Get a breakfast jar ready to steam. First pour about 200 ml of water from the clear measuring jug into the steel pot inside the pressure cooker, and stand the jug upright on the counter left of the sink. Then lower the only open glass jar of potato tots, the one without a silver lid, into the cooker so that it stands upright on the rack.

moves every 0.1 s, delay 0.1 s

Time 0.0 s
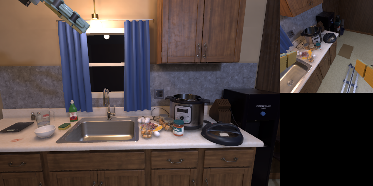C510 R448466392567560544541519411176e274408344

hold
B500498500
B500494500
B500487500
B500480500
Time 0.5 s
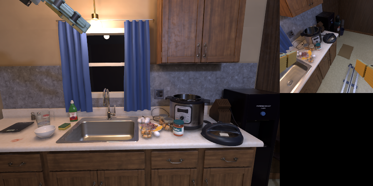C510 R450466392567560544541519411176e277408344

B500473500
B500467500
B500461500
B500456500
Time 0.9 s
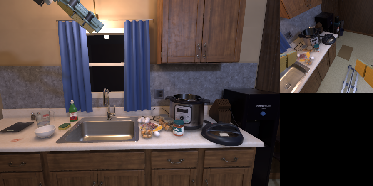C510 R464466392567560544541519411176e290408344

B500451500
B501446500
B501442500
B500438500
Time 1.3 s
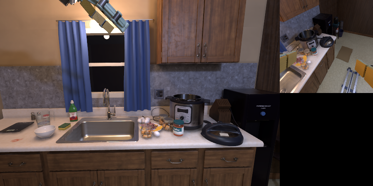C510 R486466393567560544541519411176e312408345

B500436500
B500433500
B500430500
B500429500
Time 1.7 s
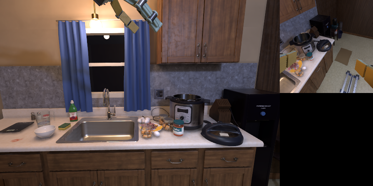C510 R514466393567560544541519411176e341408345

B500429500
B501430500
B501430500
B500431500
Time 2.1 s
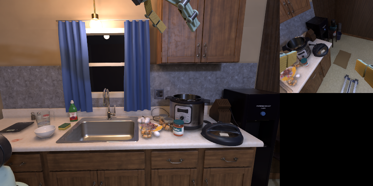C510 R544466394567560544541519411176e370408346

B500433500
B500436499
B500440500
B500443500
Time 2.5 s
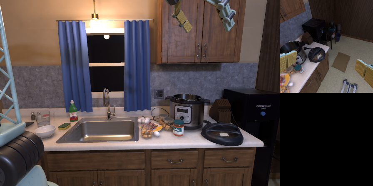C510 R572466394567561544541519411176e398408346

B500447500
B500452500
B500457500
B501463500
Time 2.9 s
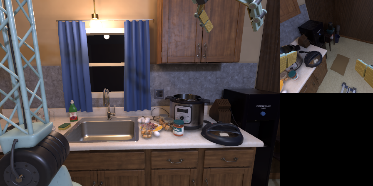C510 R590467394566561544541519411176e414408346

B501469500
B500475500
B499481500
B500488500
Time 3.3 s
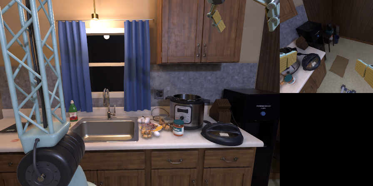C510 R604466394566561544541519411176e430408347

hold
hold
hold
hold
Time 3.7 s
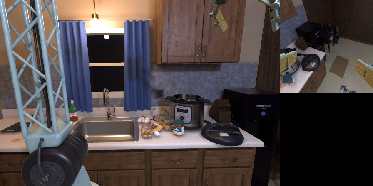C510 R604466394567561544541519411176e431408347

hold
hold
hold
hold
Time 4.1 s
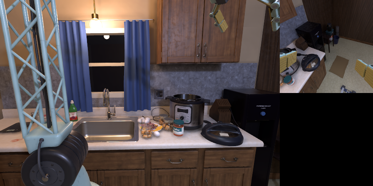C510 R604466394567560544541519411176e431408347

hold
R496504508500499500500
R491509517500497501500
R483515530500495502500
R477520539500494503500
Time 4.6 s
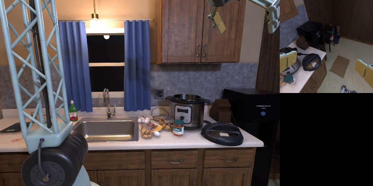C510 R602469399565561545543519412176e430408346

R474524545500493503500
R474524546500492503500
R474524546500491503500
R473524546501491503500
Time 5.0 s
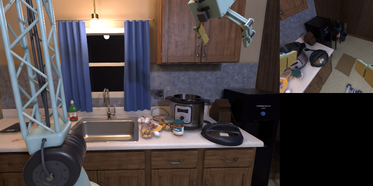C510 R592479418559564550550520416176e430408345

R473524546501491503500
R473524546500491503500
R473524545500490504500
R472524545500491504500
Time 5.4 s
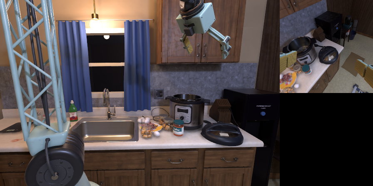C510 R581489438551566556559521422176e433408346

R471524543501491503500
R468524544501491503500
R468524542500491503500
R467524541500491503500
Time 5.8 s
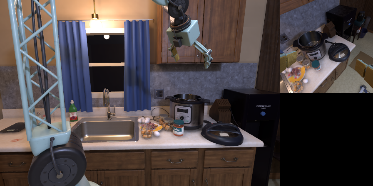C510 R571498454543567560565522427176e437408347

R465524540500491502500
R464523539500492502500
R461524538500492502500
R461523537500491503500
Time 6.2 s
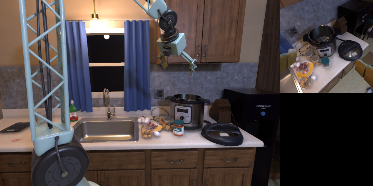C510 R556509474535570563572522435176e442408351

R459522534500491502500
R458522534499491502500
R456523533499492502500
R456523531499492502500
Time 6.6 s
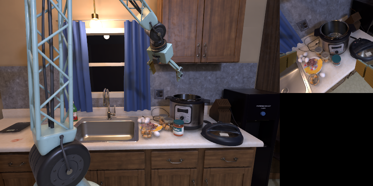C510 R539519489527571564579522442176e445408356

R455522529500492502500
R453520527500491502500
R453521526499491502500
R451521525499492501500
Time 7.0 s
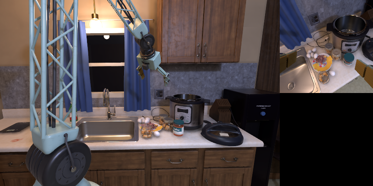C510 R520529501520573565584522450176e446409362

R450519524499492501500
R449519521499492501500
R449519520499491501500
R448519520500491501500
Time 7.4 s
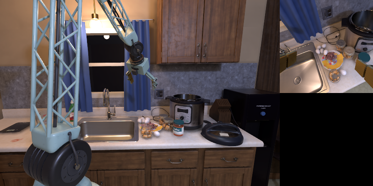C510 R502536511515574565588520457176e446409366

R448517518500492501500
R447517517499492500500
R446516516499491500500
R446515515499491500500
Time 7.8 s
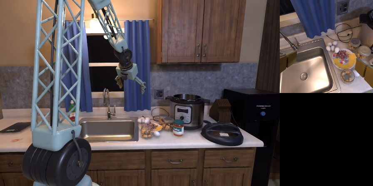C510 R478546520509575565593518467176e445411375

R446514515499492500500
R444514514499492500500
R444512513500492500500
R443511512500492500500
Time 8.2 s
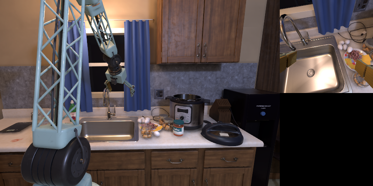C510 R456554526504576565596516476176e441412384

R442510511500491500500
R442510510500492499500
R442509510500492499500
R441507509500492499500
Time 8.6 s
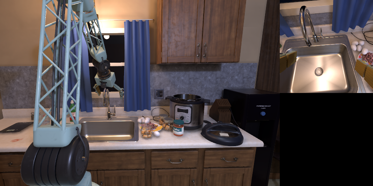C510 R433561531499576565598513486176e435414392

R441506507500492500500
R439506507501492500500
R439506506501492499500
R439505506501492499500
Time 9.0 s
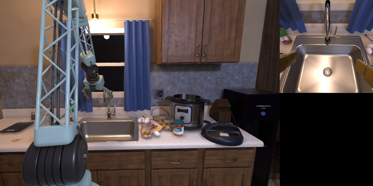C510 R410566534495576565599510496176e427417399

R440504504501492500500
R440505503501492500500
R440505503502492500500
R439505502502492500500
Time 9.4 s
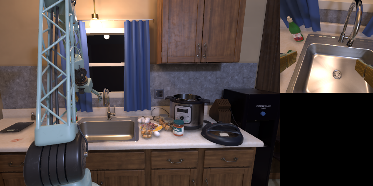C510 R386570535491575565600507506176e417420405

R439505502502493500500
R440506501503493500500
R440506502503493500500
R440507502503493500500
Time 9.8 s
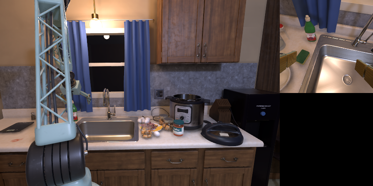C510 R361574536487573567599505515176e405424411

R440507502503493500500
R440508502503493500500
R441508502503494501500
R441507501503494501500
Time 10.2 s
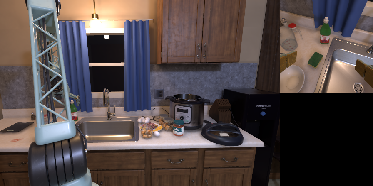C510 R337579537482571568597502523176e392430415

R441507501503494501500
R441508501504494502500
R442510502504495502500
R442510502504495502500
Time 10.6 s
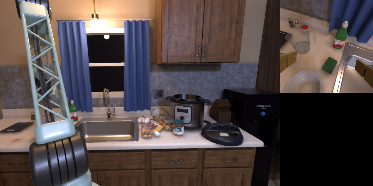C510 R313583538478569569595501530176e378437419

R442511503504495502500
R443514504503495502500
R446518506503496502500
R452520509503497501500
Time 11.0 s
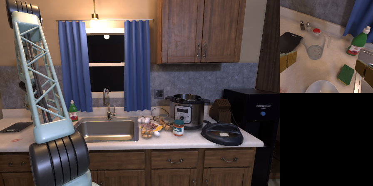C510 R292588539474567570594500534176e368444422

R466521510
R482518510
R494509507
hold
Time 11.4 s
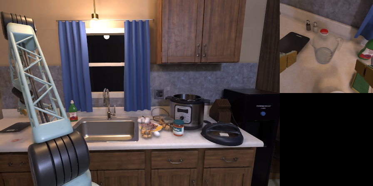C510 R277597544473565571593499536176e356455428

R501499500501499501500
hold
hold
R498504504
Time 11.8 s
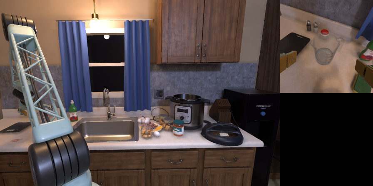C510 R277597544472564571593500537176e356455428

R495510508500500500493
R490520515
R487527520500501500487
R486532525
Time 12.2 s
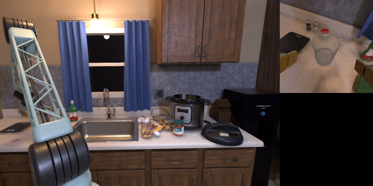C510 R275602547472565571593500537169e354459431

R485532527501500501495
R487527527501500501500
R488524525501500501495
R489521524
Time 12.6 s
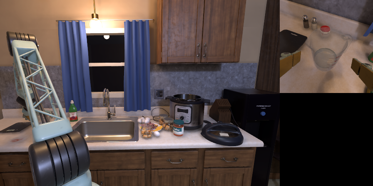C510 R269616559473565571594500535155e346475443

R490520522
R492515518501499501497
R495510512
R498504506
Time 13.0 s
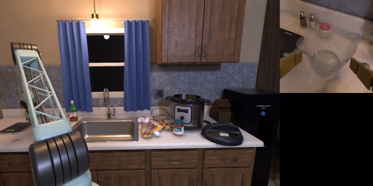C510 R266624568473565571593500536150e344484448

R499501502
hold
R500499500500500500460
R500500501500500500460
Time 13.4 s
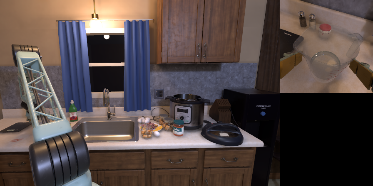C510 R265624569472564571593500536150e344484449

R500500500500500500460
R500500500500500500468
R500500500
hold
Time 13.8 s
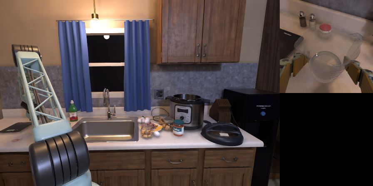C510 R266624569473564571593500536110e344484449

R499499500
R499494500
R500487500
R501473500
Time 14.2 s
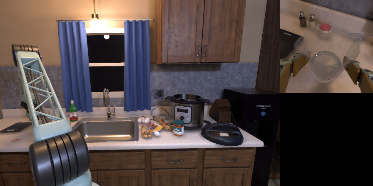C510 R265624569472564571593500536110e344484448

R502462498500501500500
R505455494
R508453489500502500500
R515454483500503500500
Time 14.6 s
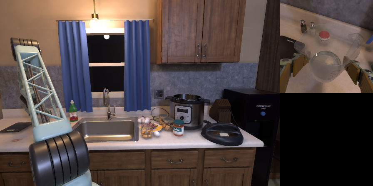C510 R266608567473564572594500535110e349472442

R520458476500504500500
R526462470500504499500
R528466466500505499500
R530468464499506499500
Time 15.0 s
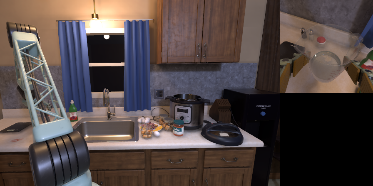C510 R275590557476564573595501531110e357456430

R530469464499507499500
R531469464499506498500
R530469465499506498500
R527471468499506499500
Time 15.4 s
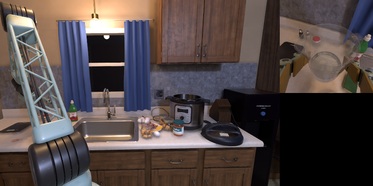C510 R285579543480564575597501525110e364445419

R524475473499505499500
R517483481499504499500
R510489488500503499500
R504496494
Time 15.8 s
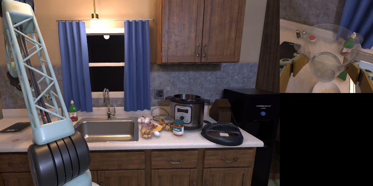C510 R295568531485564575598501519110e372435408

hold
hold
hold
R506498500500501500500
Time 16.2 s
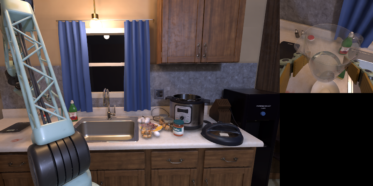C510 R296568530487564576598500517110e372434407

R514498499500502500500
R526497499500503500500
R537496499500505500500
R547496499500506500500
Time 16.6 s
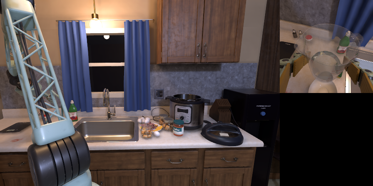C510 R303567530489564576599500514110e377432406

R553496500500507500500
R555496499499508499500
R556496499499509499500
R556496499499509499500
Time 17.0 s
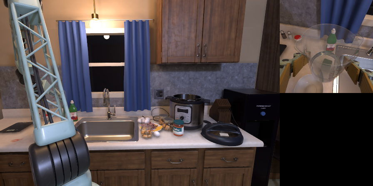C510 R325565529495564577600501505110e387426403

R556496499500509499500
R556496499500509498500
R556496499500509498500
R556496500499509499500
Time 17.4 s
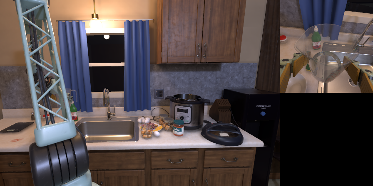C510 R349564527504564577600501494110e397422400

R555496500499509499500
R555495499500509499500
R556496499500509499500
R556495499500509499500
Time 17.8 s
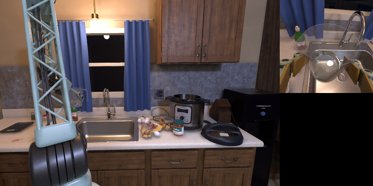C510 R372562527512564576599501483110e406419397

R555495500500508499500
R555495500500508498500
R556495500500508498500
R556495500500509499500
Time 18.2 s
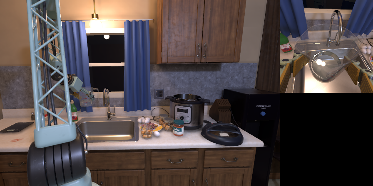C510 R396560526519565574596501474110e415416394

R555494500500509499500
R555494500500508499500
R555494500500508499500
R556494501500508499500
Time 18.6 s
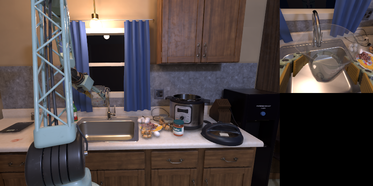C510 R416559525526565572594501465110e421415391

R555493501500508498500
R555493501501508498500
R555493500501508498500
R555493501500507499500
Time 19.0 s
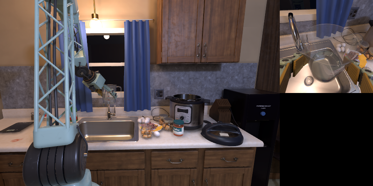C510 R442556525534565568589501455110e430414389

R556492501500507499500
R556492502500507499500
R555492502501507498500
R555492502501508498500
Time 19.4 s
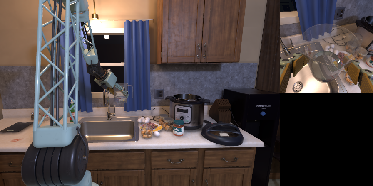C510 R466553524539565565585501448110e437413388

R555491502501508498500
R555490502500507498500
R554491502500506499500
R554491502501506499500
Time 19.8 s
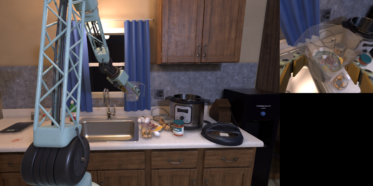C510 R486551525544565562581501441110e441413388

R554491502501507498500
R555490503501507498500
R555491503500507498500
R555491503500506498500
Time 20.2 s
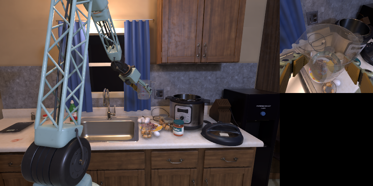C510 R512547525550565557575501434110e449414391

R555492504500506498500
R556491505501506498500
R555492506501506497500
R554493507500505497500
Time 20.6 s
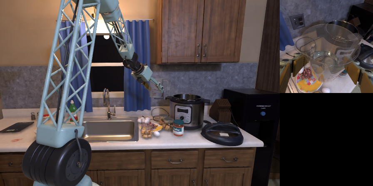C510 R536544526554565553570500429110e457417395

R554493509499505496500
R555494510499504496500
R555495512499504496500
R554495512499504495500
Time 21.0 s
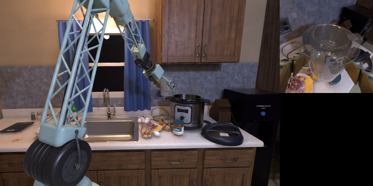C510 R559543529559565548566496425110e466421403

R554495514499503494500
R553497515499502494500
R553498516499502494500
R553498518499502493500
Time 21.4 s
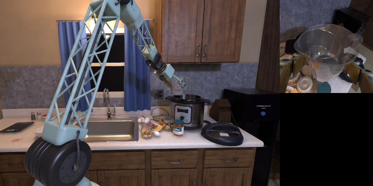C510 R582542533564563544562490422110e477427412

R553499520498501493500
R552500521498501493500
R552500521498501492500
R552500522498500492500
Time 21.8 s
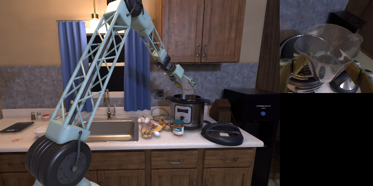C510 R604543540569561539560482422110e489436423

R551501523497500492500
R552501522497500491500
R551500522497500489500
R544499517495500486500
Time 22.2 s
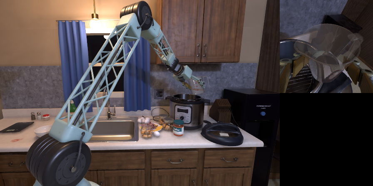C510 R626545549575557535558472423110e501448434

R534498511492500483500
R521497505491500482500
R511496502491500482500
R504497499491500483500
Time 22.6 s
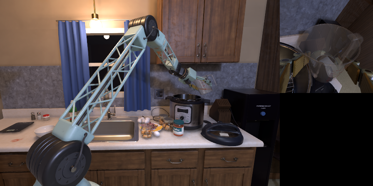C510 R639544552585544529550451428110e505456441

R502498500491500484500
R501499500491500486500
R501500500492500487500
R501500500493500487500
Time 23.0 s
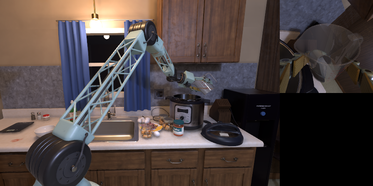C510 R640544551592530525539434436110e504460445

R500501500493501488500
R499501501495501492500
R499500501497501495500
R500498500498500497500
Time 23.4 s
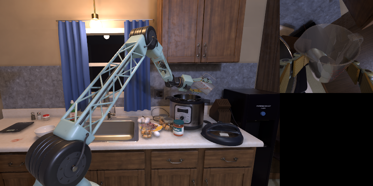C510 R640544551596517522527422444110e505465451

R500499500
hold
hold
hold
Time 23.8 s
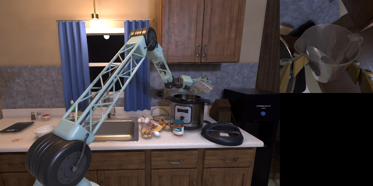C510 R640544551596516522526421445110e505465451

hold
hold
hold
hold
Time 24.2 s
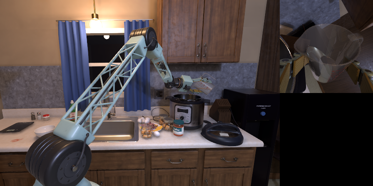C510 R640544551596516522526421445110e505465451

hold
hold
hold
hold
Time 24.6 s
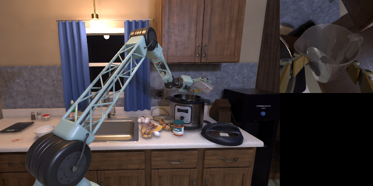C510 R640544551596516522526421445110e505465451

R499499500500500498500
R499498500498500497500
R499497500497500494500
R499496500496501493500
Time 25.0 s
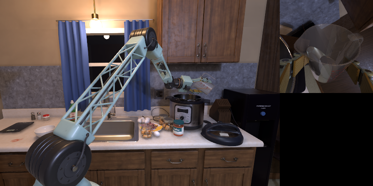C510 R640544551597514522524419446110e505466451

R498496501495500492500
R498495501495500492500
R497494501496500492500
R497494501496501493500
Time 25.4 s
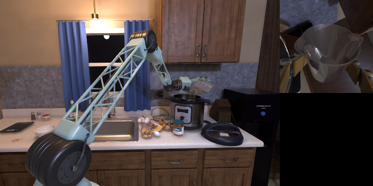C510 R639542552597506522516414452110e505468453

R497494501496501493500
R498495501496500493500
R498495502497500493500
R498495502497500494500
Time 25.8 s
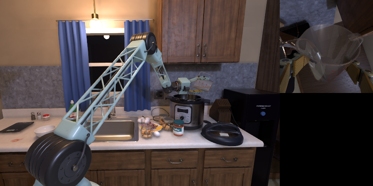C510 R638540552598497521506409458110e506471456

R498494502496500494500
R498494501496500494500
R498495501497500494500
R498497500498500496500
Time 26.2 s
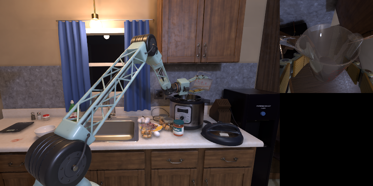C510 R637538553597490522499407464110e506473457

R499498500499500498500
R500499500500500499500
hold
hold
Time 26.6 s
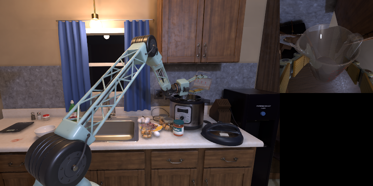C510 R637537553597488522496406465110e507473457

hold
hold
hold
R500499500
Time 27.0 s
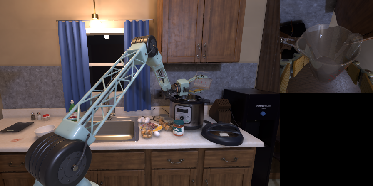C510 R637537553597487522496406465110e507473457

hold
hold
hold
hold
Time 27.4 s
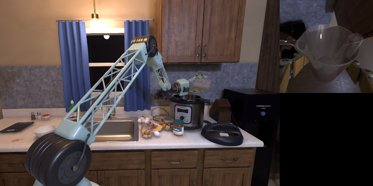C510 R637537553597487522496406465110e507473457

R500501500501500502500
R501502499502500504500
R502503498504500507500
R503505498506500510500
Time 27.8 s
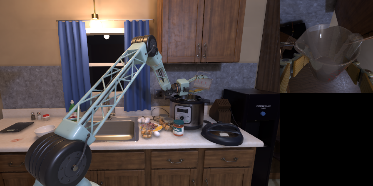C510 R637538553597490521499407463110e506472457

R503507497508500513500
R504508497509500515500
R504508497509499516500
R503508498509499516500
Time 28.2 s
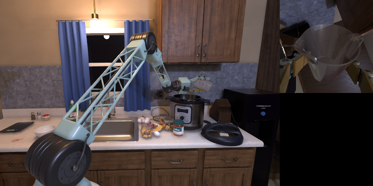C510 R639541552598505521515414451110e505467453

R501505498509499516500
R500504499509500516500
R499502500509500515500
R498501501509499515500
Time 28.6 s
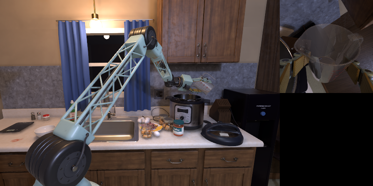C510 R640544551595523523532427439110e504462448

R497501501509499515500
R497500502509499516500
R494499501509499516500
R492499499510499516500
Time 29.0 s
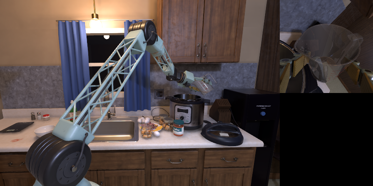C510 R639545552589537527544443431110e504458444

R487499497510499515500
R480498494509499515500
R469498490509499515500
R460497485508499515500
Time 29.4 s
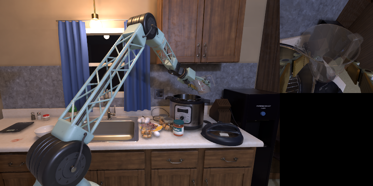C510 R632544551579551535555467424110e501449434

R454497481507499513500
R452498479505499512500
R451498478504500511500
R452499478503500511500
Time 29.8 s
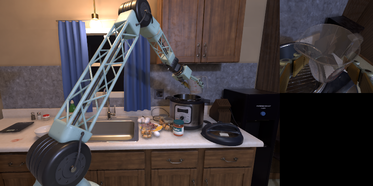C510 R612543544569558543561486422110e491437422

R456500480503500510500
R462500483503499508500
R473501488502499506500
R483501493500500505500
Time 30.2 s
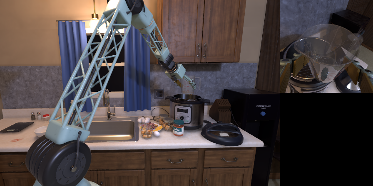C510 R595541538562562548562499422110e483429413

R493503496499500503500
hold
R500500499
hold
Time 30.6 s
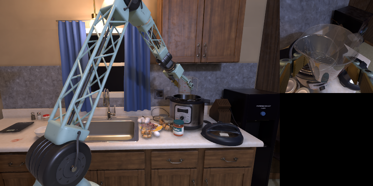C510 R592542536560564548562501422110e483429412

R499500500
R494499498
R487499497500501500500
R475499494
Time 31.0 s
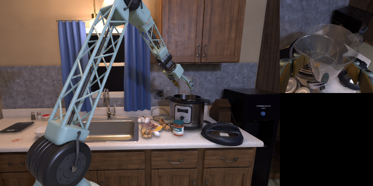C510 R590542536560564548562501422110e481428411

R464501492499501500500
R454501491
R448501489499502500500
R446502488
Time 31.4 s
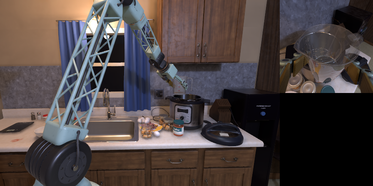C510 R577541534561564548561500421110e474425408

R445502488
R445503489
R445504490
R445505491
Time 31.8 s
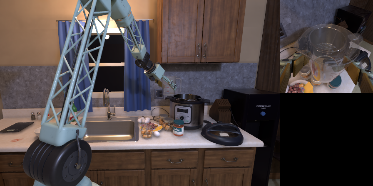C510 R551542530562563547560500420110e460419402

R445506490498499502500
R445507491498497501500
R446507492499496501500
R446508494499496502500
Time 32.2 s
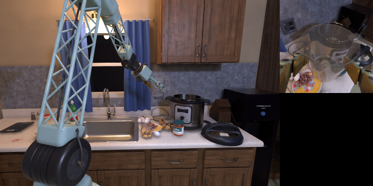C510 R528544526561563548562499422110e450416397

R445509495499495502500
R445510495498494501500
R446510495499494501500
R446511496499493502500
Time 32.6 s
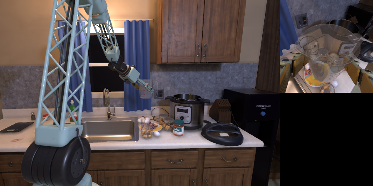C510 R505547525558563552567499426110e443415394

R445512496499492502500
R446512497499491502500
R446513498499491501500
R445513498498491501500
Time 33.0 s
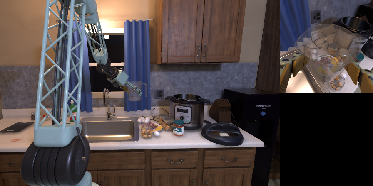C510 R482552524552563558575500433110e437414392

R445513499499490501500
R445513498499491502500
R446512499499491502500
R445512500499491502500
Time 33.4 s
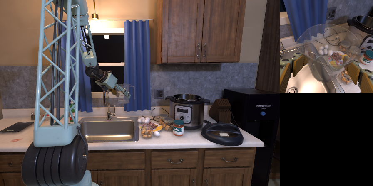C510 R462556524546563563581499442110e432415393

R445513501499491501500
R445512501499491501500
R445513503499491501500
R446512504499491501500
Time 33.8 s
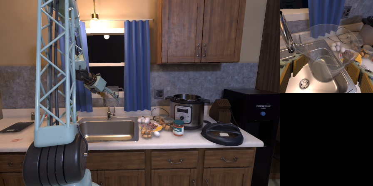C510 R436562525537564567588499452110e423417397

R445512505499491501500
R446512504499491501500
R446512505500491502500
R446511507500492502500
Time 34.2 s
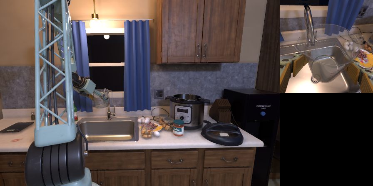C510 R413567528530564571593499462110e414419402

R446511508500492501500
R445511509500492501500
R445511509500492501500
R446511510500492501500
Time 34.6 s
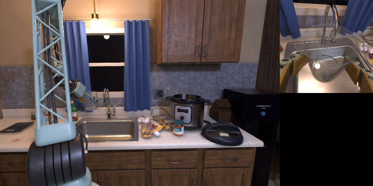C510 R393571531523564573595499470110e406422406

R446512510500492501500
R446511511500492501500
R446511512500492501500
R446511513500492501500
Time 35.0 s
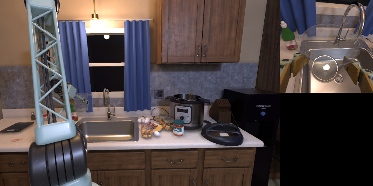C510 R368577537515565575598499481110e393429414

R446511513501493501500
R446510514501493501500
R447510514500493501500
R447510514500492501500
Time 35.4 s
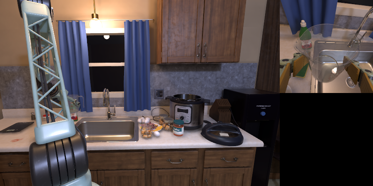C510 R346581543509565576599499489110e382436420

R447511514501492501500
R447511515501493501500
R446510515501493501500
R446510515501493502500
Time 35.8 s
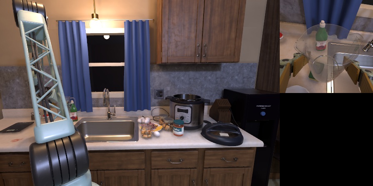C510 R324586549503565576600499498110e371444425

R447510514501493502500
R448511514501493501500
R447511514501492501500
R447512515501493501500
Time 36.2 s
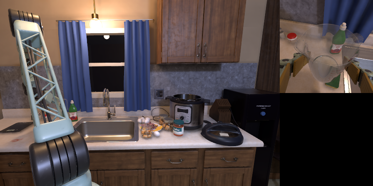C510 R302591556496565576600499506110e360454430

R449513515501493502500
R450517515501493502500
R452520514502494501500
R456526513502495501500
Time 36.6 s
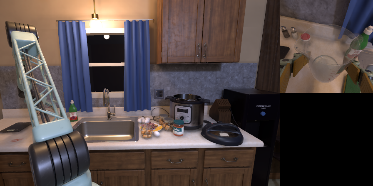C510 R281597562490566575599499514110e350466436

R463532513502496501500
R474539511
R482541509
R490536506501498502500
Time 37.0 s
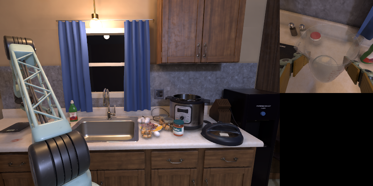C510 R267612567488565575599499517110e340481442

R495529503
R499520500
R500515500
R501509500
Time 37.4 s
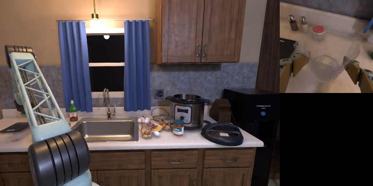C510 R265622568486564575598500519110e338486445

hold
hold
R500501500500500500540
R500501500500500500540
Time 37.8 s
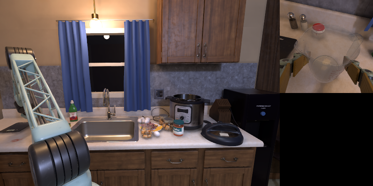C510 R265624568486564575598500519110e338488445

R500501500500500500540
R500500500500500500540
R500500500500500500533
hold
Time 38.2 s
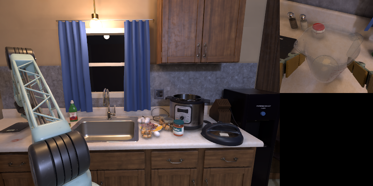C510 R265624568486564575598500519148e338488445

hold
hold
R500499499
R501496496
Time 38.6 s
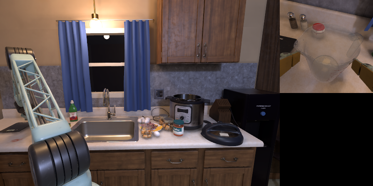C510 R265625568486564575598500519160e338488445

R502491491
R505484482
R506478474
R507472469
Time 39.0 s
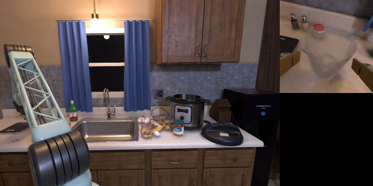C510 R266620563485564575598500519160e339480440

R508471467
R511472466499499498500
R515471466498497497500
R523473470497497497500
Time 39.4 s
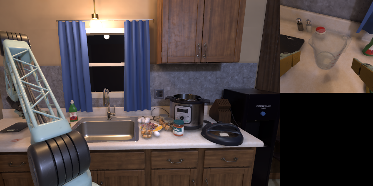C510 R270608549484564575598499521160e344466430

R532475474496496496497
R542481480495496495500
R550485486495497495500
R553488490495498495500
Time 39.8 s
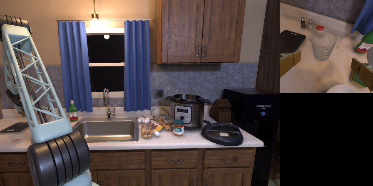C510 R281598539482567572596496527157e354454424

R555489491495497495497
R556490492495497495500
R556490492495497495500
R555490492495497495500
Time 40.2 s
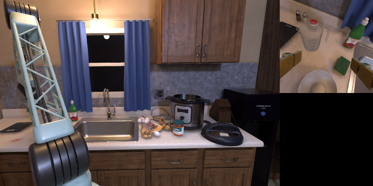C510 R306593533482572567594492533154e373440420

R555490492495497495497
R556491492495497496500
R556491492496497496500
R556491491496497496500
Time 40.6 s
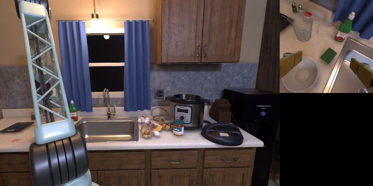C510 R328588529482576562591490539151e389431415

R556492491496497496496
R556492492496497497500
R556493492496497497500
R557494491497497497500
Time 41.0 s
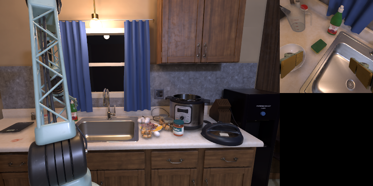C510 R350583525481579558589488545147e405424409

R557496491497497498497
R557497490497497498500
R556498491497497498500
R556500491498498498500
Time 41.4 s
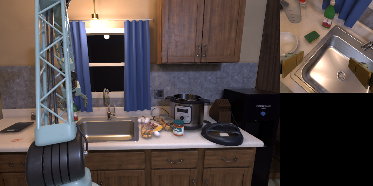C510 R373579521479582553585488551144e418419403

R556502491498498498500
R556502491498498498500
R556502491498499498497
R556502491497499498500
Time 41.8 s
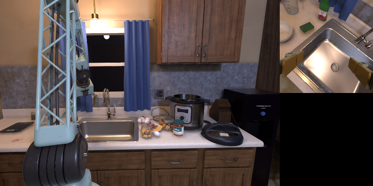C510 R395576517478583551583489555144e429416398

R555502491497499498497
R555502491
R555503492498500499500
R555503492497500499500
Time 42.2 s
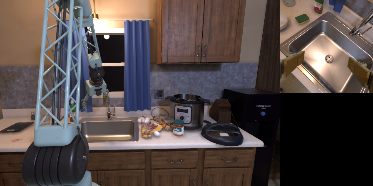C510 R418576512477585548582490557140e438415394

R555503493497500498500
R554503493498500498500
R555505493498501499497
R555506493498501499500
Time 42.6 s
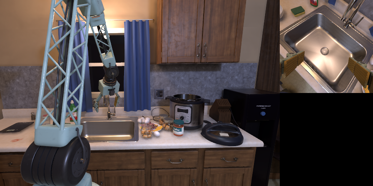C510 R437576509476586546581492558140e445415394

R555506493498501499500
R555506493498501499500
R555506494498501499500
R554506494498501499500
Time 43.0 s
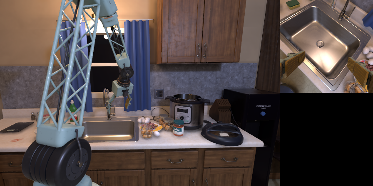C510 R463579505475586544581494558137e457417396

R554506493498501499500
R555506494499502499500
R554506494499502499500
R554507494499502500500
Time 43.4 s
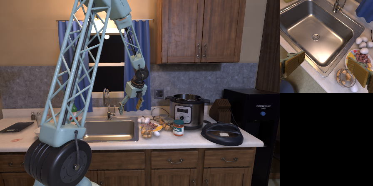C510 R485581501474586544582496558137e469419398

R554509494499502500500
R554512494499502500500
R551515493499502500500
R546517494499503500500
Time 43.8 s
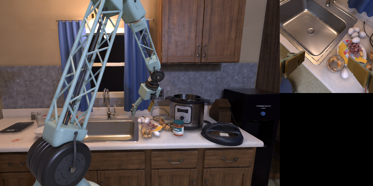C510 R507585498473586543583498556137e483424401

R538518495
R526515497499502499500
R516511498498501499500
R507505499499501499500
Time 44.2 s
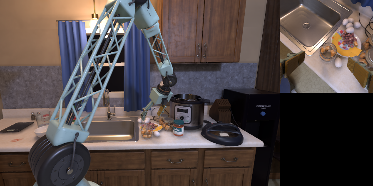C510 R521591496472586543584500555137e492429405

R503501500
hold
hold
R499505503500500500497
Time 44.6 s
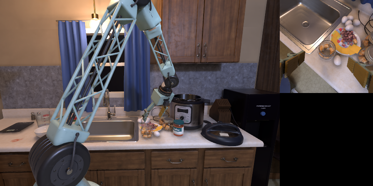C510 R522592495473586543584500554137e492429404

R497511506500500500494
R493520512
R490528516499500499496
R488536520
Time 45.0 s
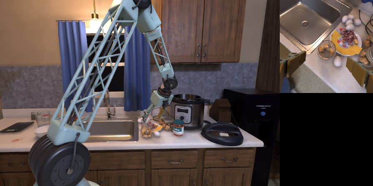C510 R520598499473586542584500554128e495433411

R487539521500501499497
R487536519
R489532516501501500497
R490528514
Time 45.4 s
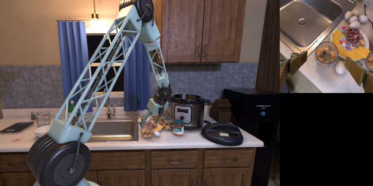C510 R515613507473587541584500554121e499441424

R492525513
R494519510
R496513506
R497506503
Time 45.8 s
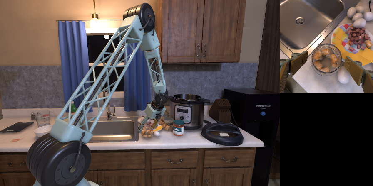C510 R512623512473587541584501554121e501447432

hold
hold
R501500500500500500461
hold
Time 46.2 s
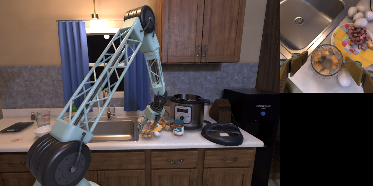C510 R512624513473587542584500554121e500447432

hold
hold
hold
hold
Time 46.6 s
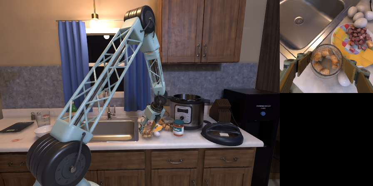C510 R512624513473587542584500554097e501447432

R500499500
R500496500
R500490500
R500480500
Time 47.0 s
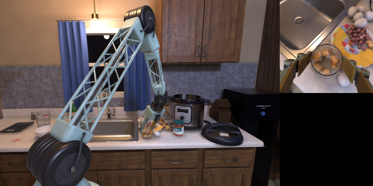C510 R512624513473587542584500554097e500447432

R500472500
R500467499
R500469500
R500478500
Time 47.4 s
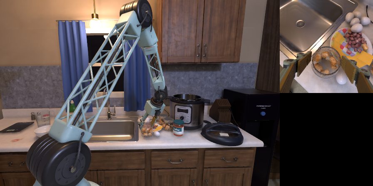C510 R512612513474587542584500554098e494439424

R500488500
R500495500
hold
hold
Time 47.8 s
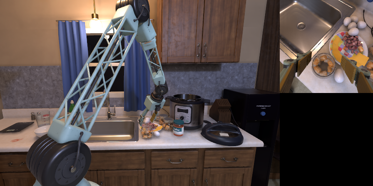C510 R512607513473587542584500554098e493437422

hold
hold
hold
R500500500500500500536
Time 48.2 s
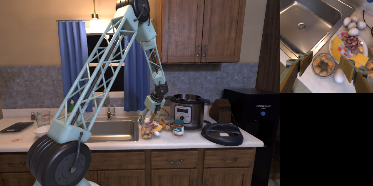C510 R512607513473587542584500554082e493438422

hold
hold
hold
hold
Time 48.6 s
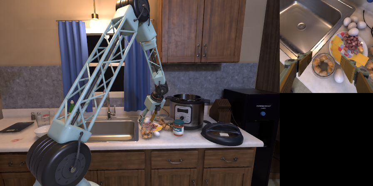C510 R512607513473587542584500554109e493438422

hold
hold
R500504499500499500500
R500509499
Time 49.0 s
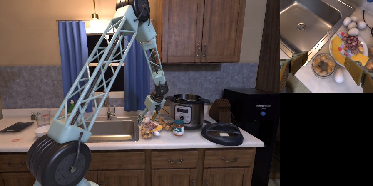C510 R512607513473587542584500554120e493438422

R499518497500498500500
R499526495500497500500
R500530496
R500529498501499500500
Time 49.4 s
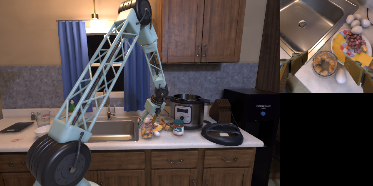C510 R512615511472587541582500557120e498443427

R499523499
R500516500
R500507500
hold
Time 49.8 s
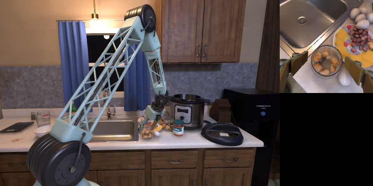C510 R512624511471586541582500557120e502447431

hold
R500500500499500500462
hold
R500500500500500500500
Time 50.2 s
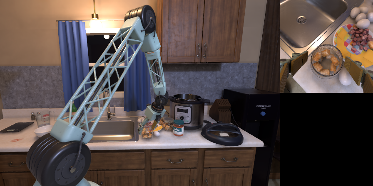C510 R512624511471587541582500557113e501447431

R500500500
hold
hold
hold
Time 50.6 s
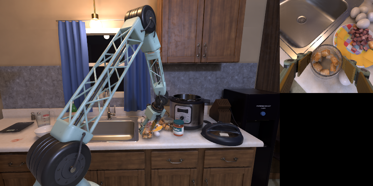C510 R512624511471587541582500557097e501447431

hold
hold
R500497500
R500492500
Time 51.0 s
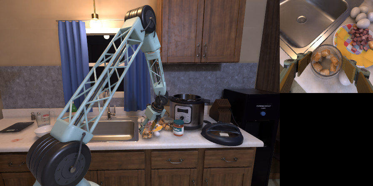C510 R512624511471587541582500557097e501447431

R500482500
R500473500
R500467500
R500468500
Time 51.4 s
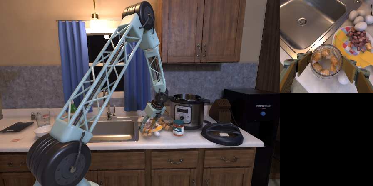C510 R512618511472587541582500557097e499443428

R500475500
R500484500
R500492500
hold
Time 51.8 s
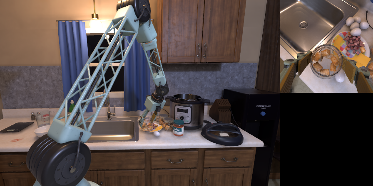C510 R512607511472587541582500557097e494437422

hold
hold
R502494500
R504487500500501500500
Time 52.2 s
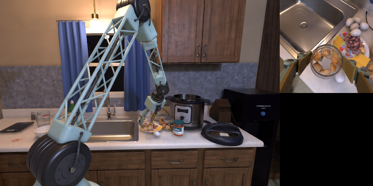C510 R512607511472587541582500557097e494438421

R507475500500503500500
R511465500500504500500
R514455500500505500500
R516450501500505500500
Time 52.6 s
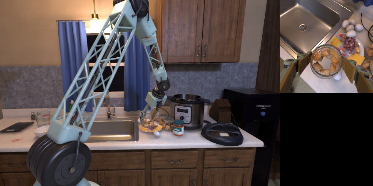C510 R514598511473587542584500554097e491433416

R517449502500506500500
R520450503500506500500
R523451506501506500500
R527453509501507500500
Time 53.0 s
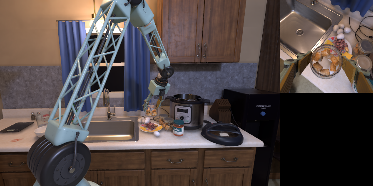C510 R523574512478587544589500546097e483425403

R531457512501507500500
R535461515501507500500
R538466517501508500500
R541471520501508500500
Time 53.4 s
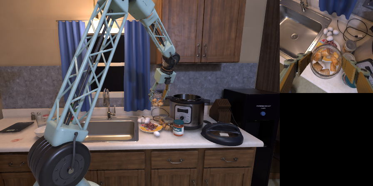C510 R537556516481587546593501537097e485425401

R544478523502508499500
R546483524502508499500
R546489526502508499500
R547493527502508499500
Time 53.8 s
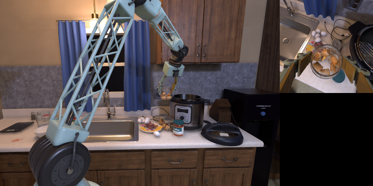C510 R556547525486587547597501526097e494430407

R547497528502508499500
R547499528502508498500
R547500528503507498500
R547501529503507498500
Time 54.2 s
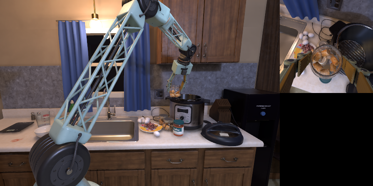C510 R576546536491588547599502516097e506440416

R547501529503508499500
R546501528502508499500
R542501525502507498500
R535501522503505498500
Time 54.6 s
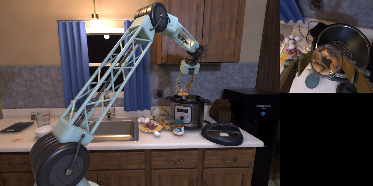C510 R596546547495588548600502506097e518453426

R525500516503504498500
R515500510
R506499504
R501499501501501499500
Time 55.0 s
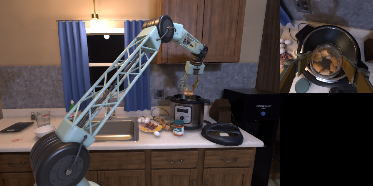C510 R606547552498587549600501502097e522459429

hold
hold
R502501505
R504504511
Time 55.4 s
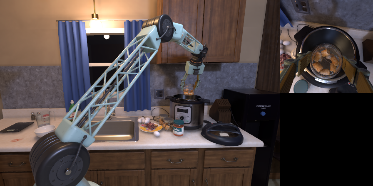C510 R606547552499587550600500501097e522459429

R506513519
R507522524
R505534526
R501543526
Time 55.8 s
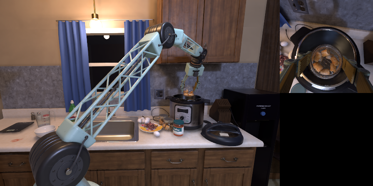C510 R608554561499587548600501502097e527470438

R499545522
R499545518
R499543511
R499540505
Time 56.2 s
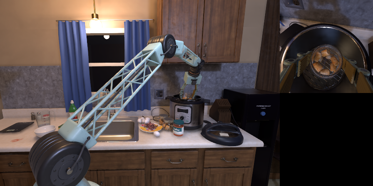C510 R609573570499587549600500502097e530479444

R499535501
R500529499
R500521498
R500515498
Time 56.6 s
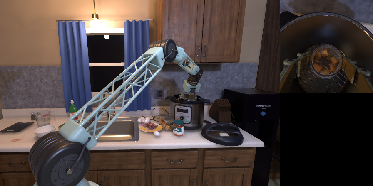C510 R608588571499587550600500502097e531482446

R500510499
R500509500
R500505499
hold
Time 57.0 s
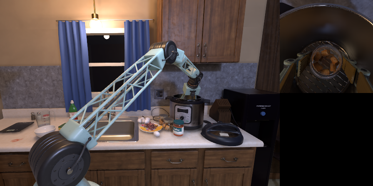C510 R609592570499587550600500501097e532483447

hold
R500500500
hold
R500501500500500500519
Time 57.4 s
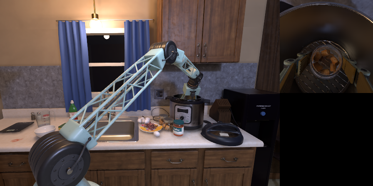C510 R609592570499587550600500501097e532483447

hold
hold
hold
R500498500
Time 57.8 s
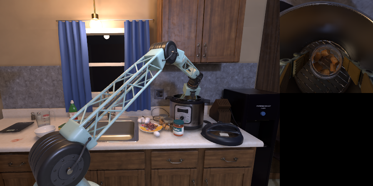C510 R609593570499587550600500501116e532483447

R500494500
R500486499
R500475497
R500465494
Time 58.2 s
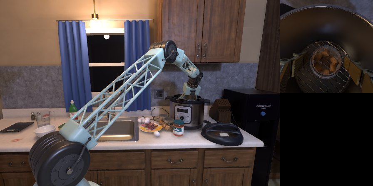C510 R609589570499587550600500501116e531481445

R500457489
R500453484500500500500
R501451479
R501451474
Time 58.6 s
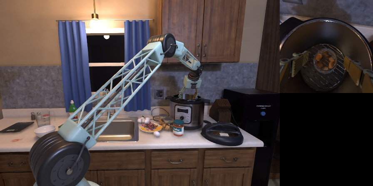C510 R609570565500586550600499501116e527470438

R499454470
R497459465500499501500
R494464459502500501500
R491471454502500501500
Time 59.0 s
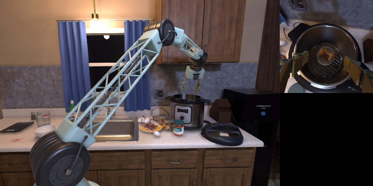C510 R608554553500586551600499501116e523460430

R488476450502499501500
R488481450502499501500
R489485454502499501500
R490487461501499502500
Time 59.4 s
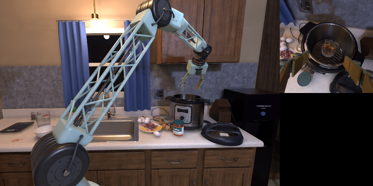C510 R602542531501582557600498500116e512440408

R493492473500499502500
R496496484
R498499494
hold
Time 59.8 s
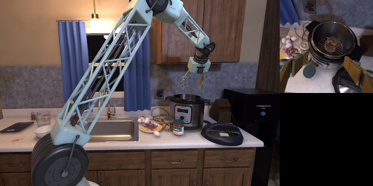C510 R599539520500581559600499501116e509436402

R500501500
hold
hold
hold
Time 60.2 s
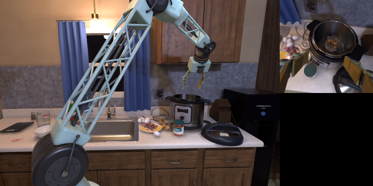C510 R599539520499582558600500501116e510436403

hold
hold
hold
hold
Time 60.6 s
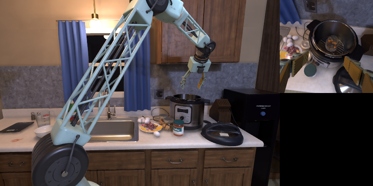C510 R599539520499582557600500501116e510436403

hold
hold
hold
hold
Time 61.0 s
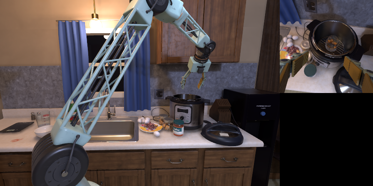C510 R599539520499582557600500501116e510436403

hold
hold
hold
hold
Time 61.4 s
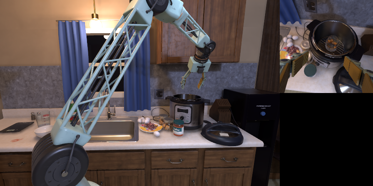C510 R599539520499582557600500501116e510436403

done
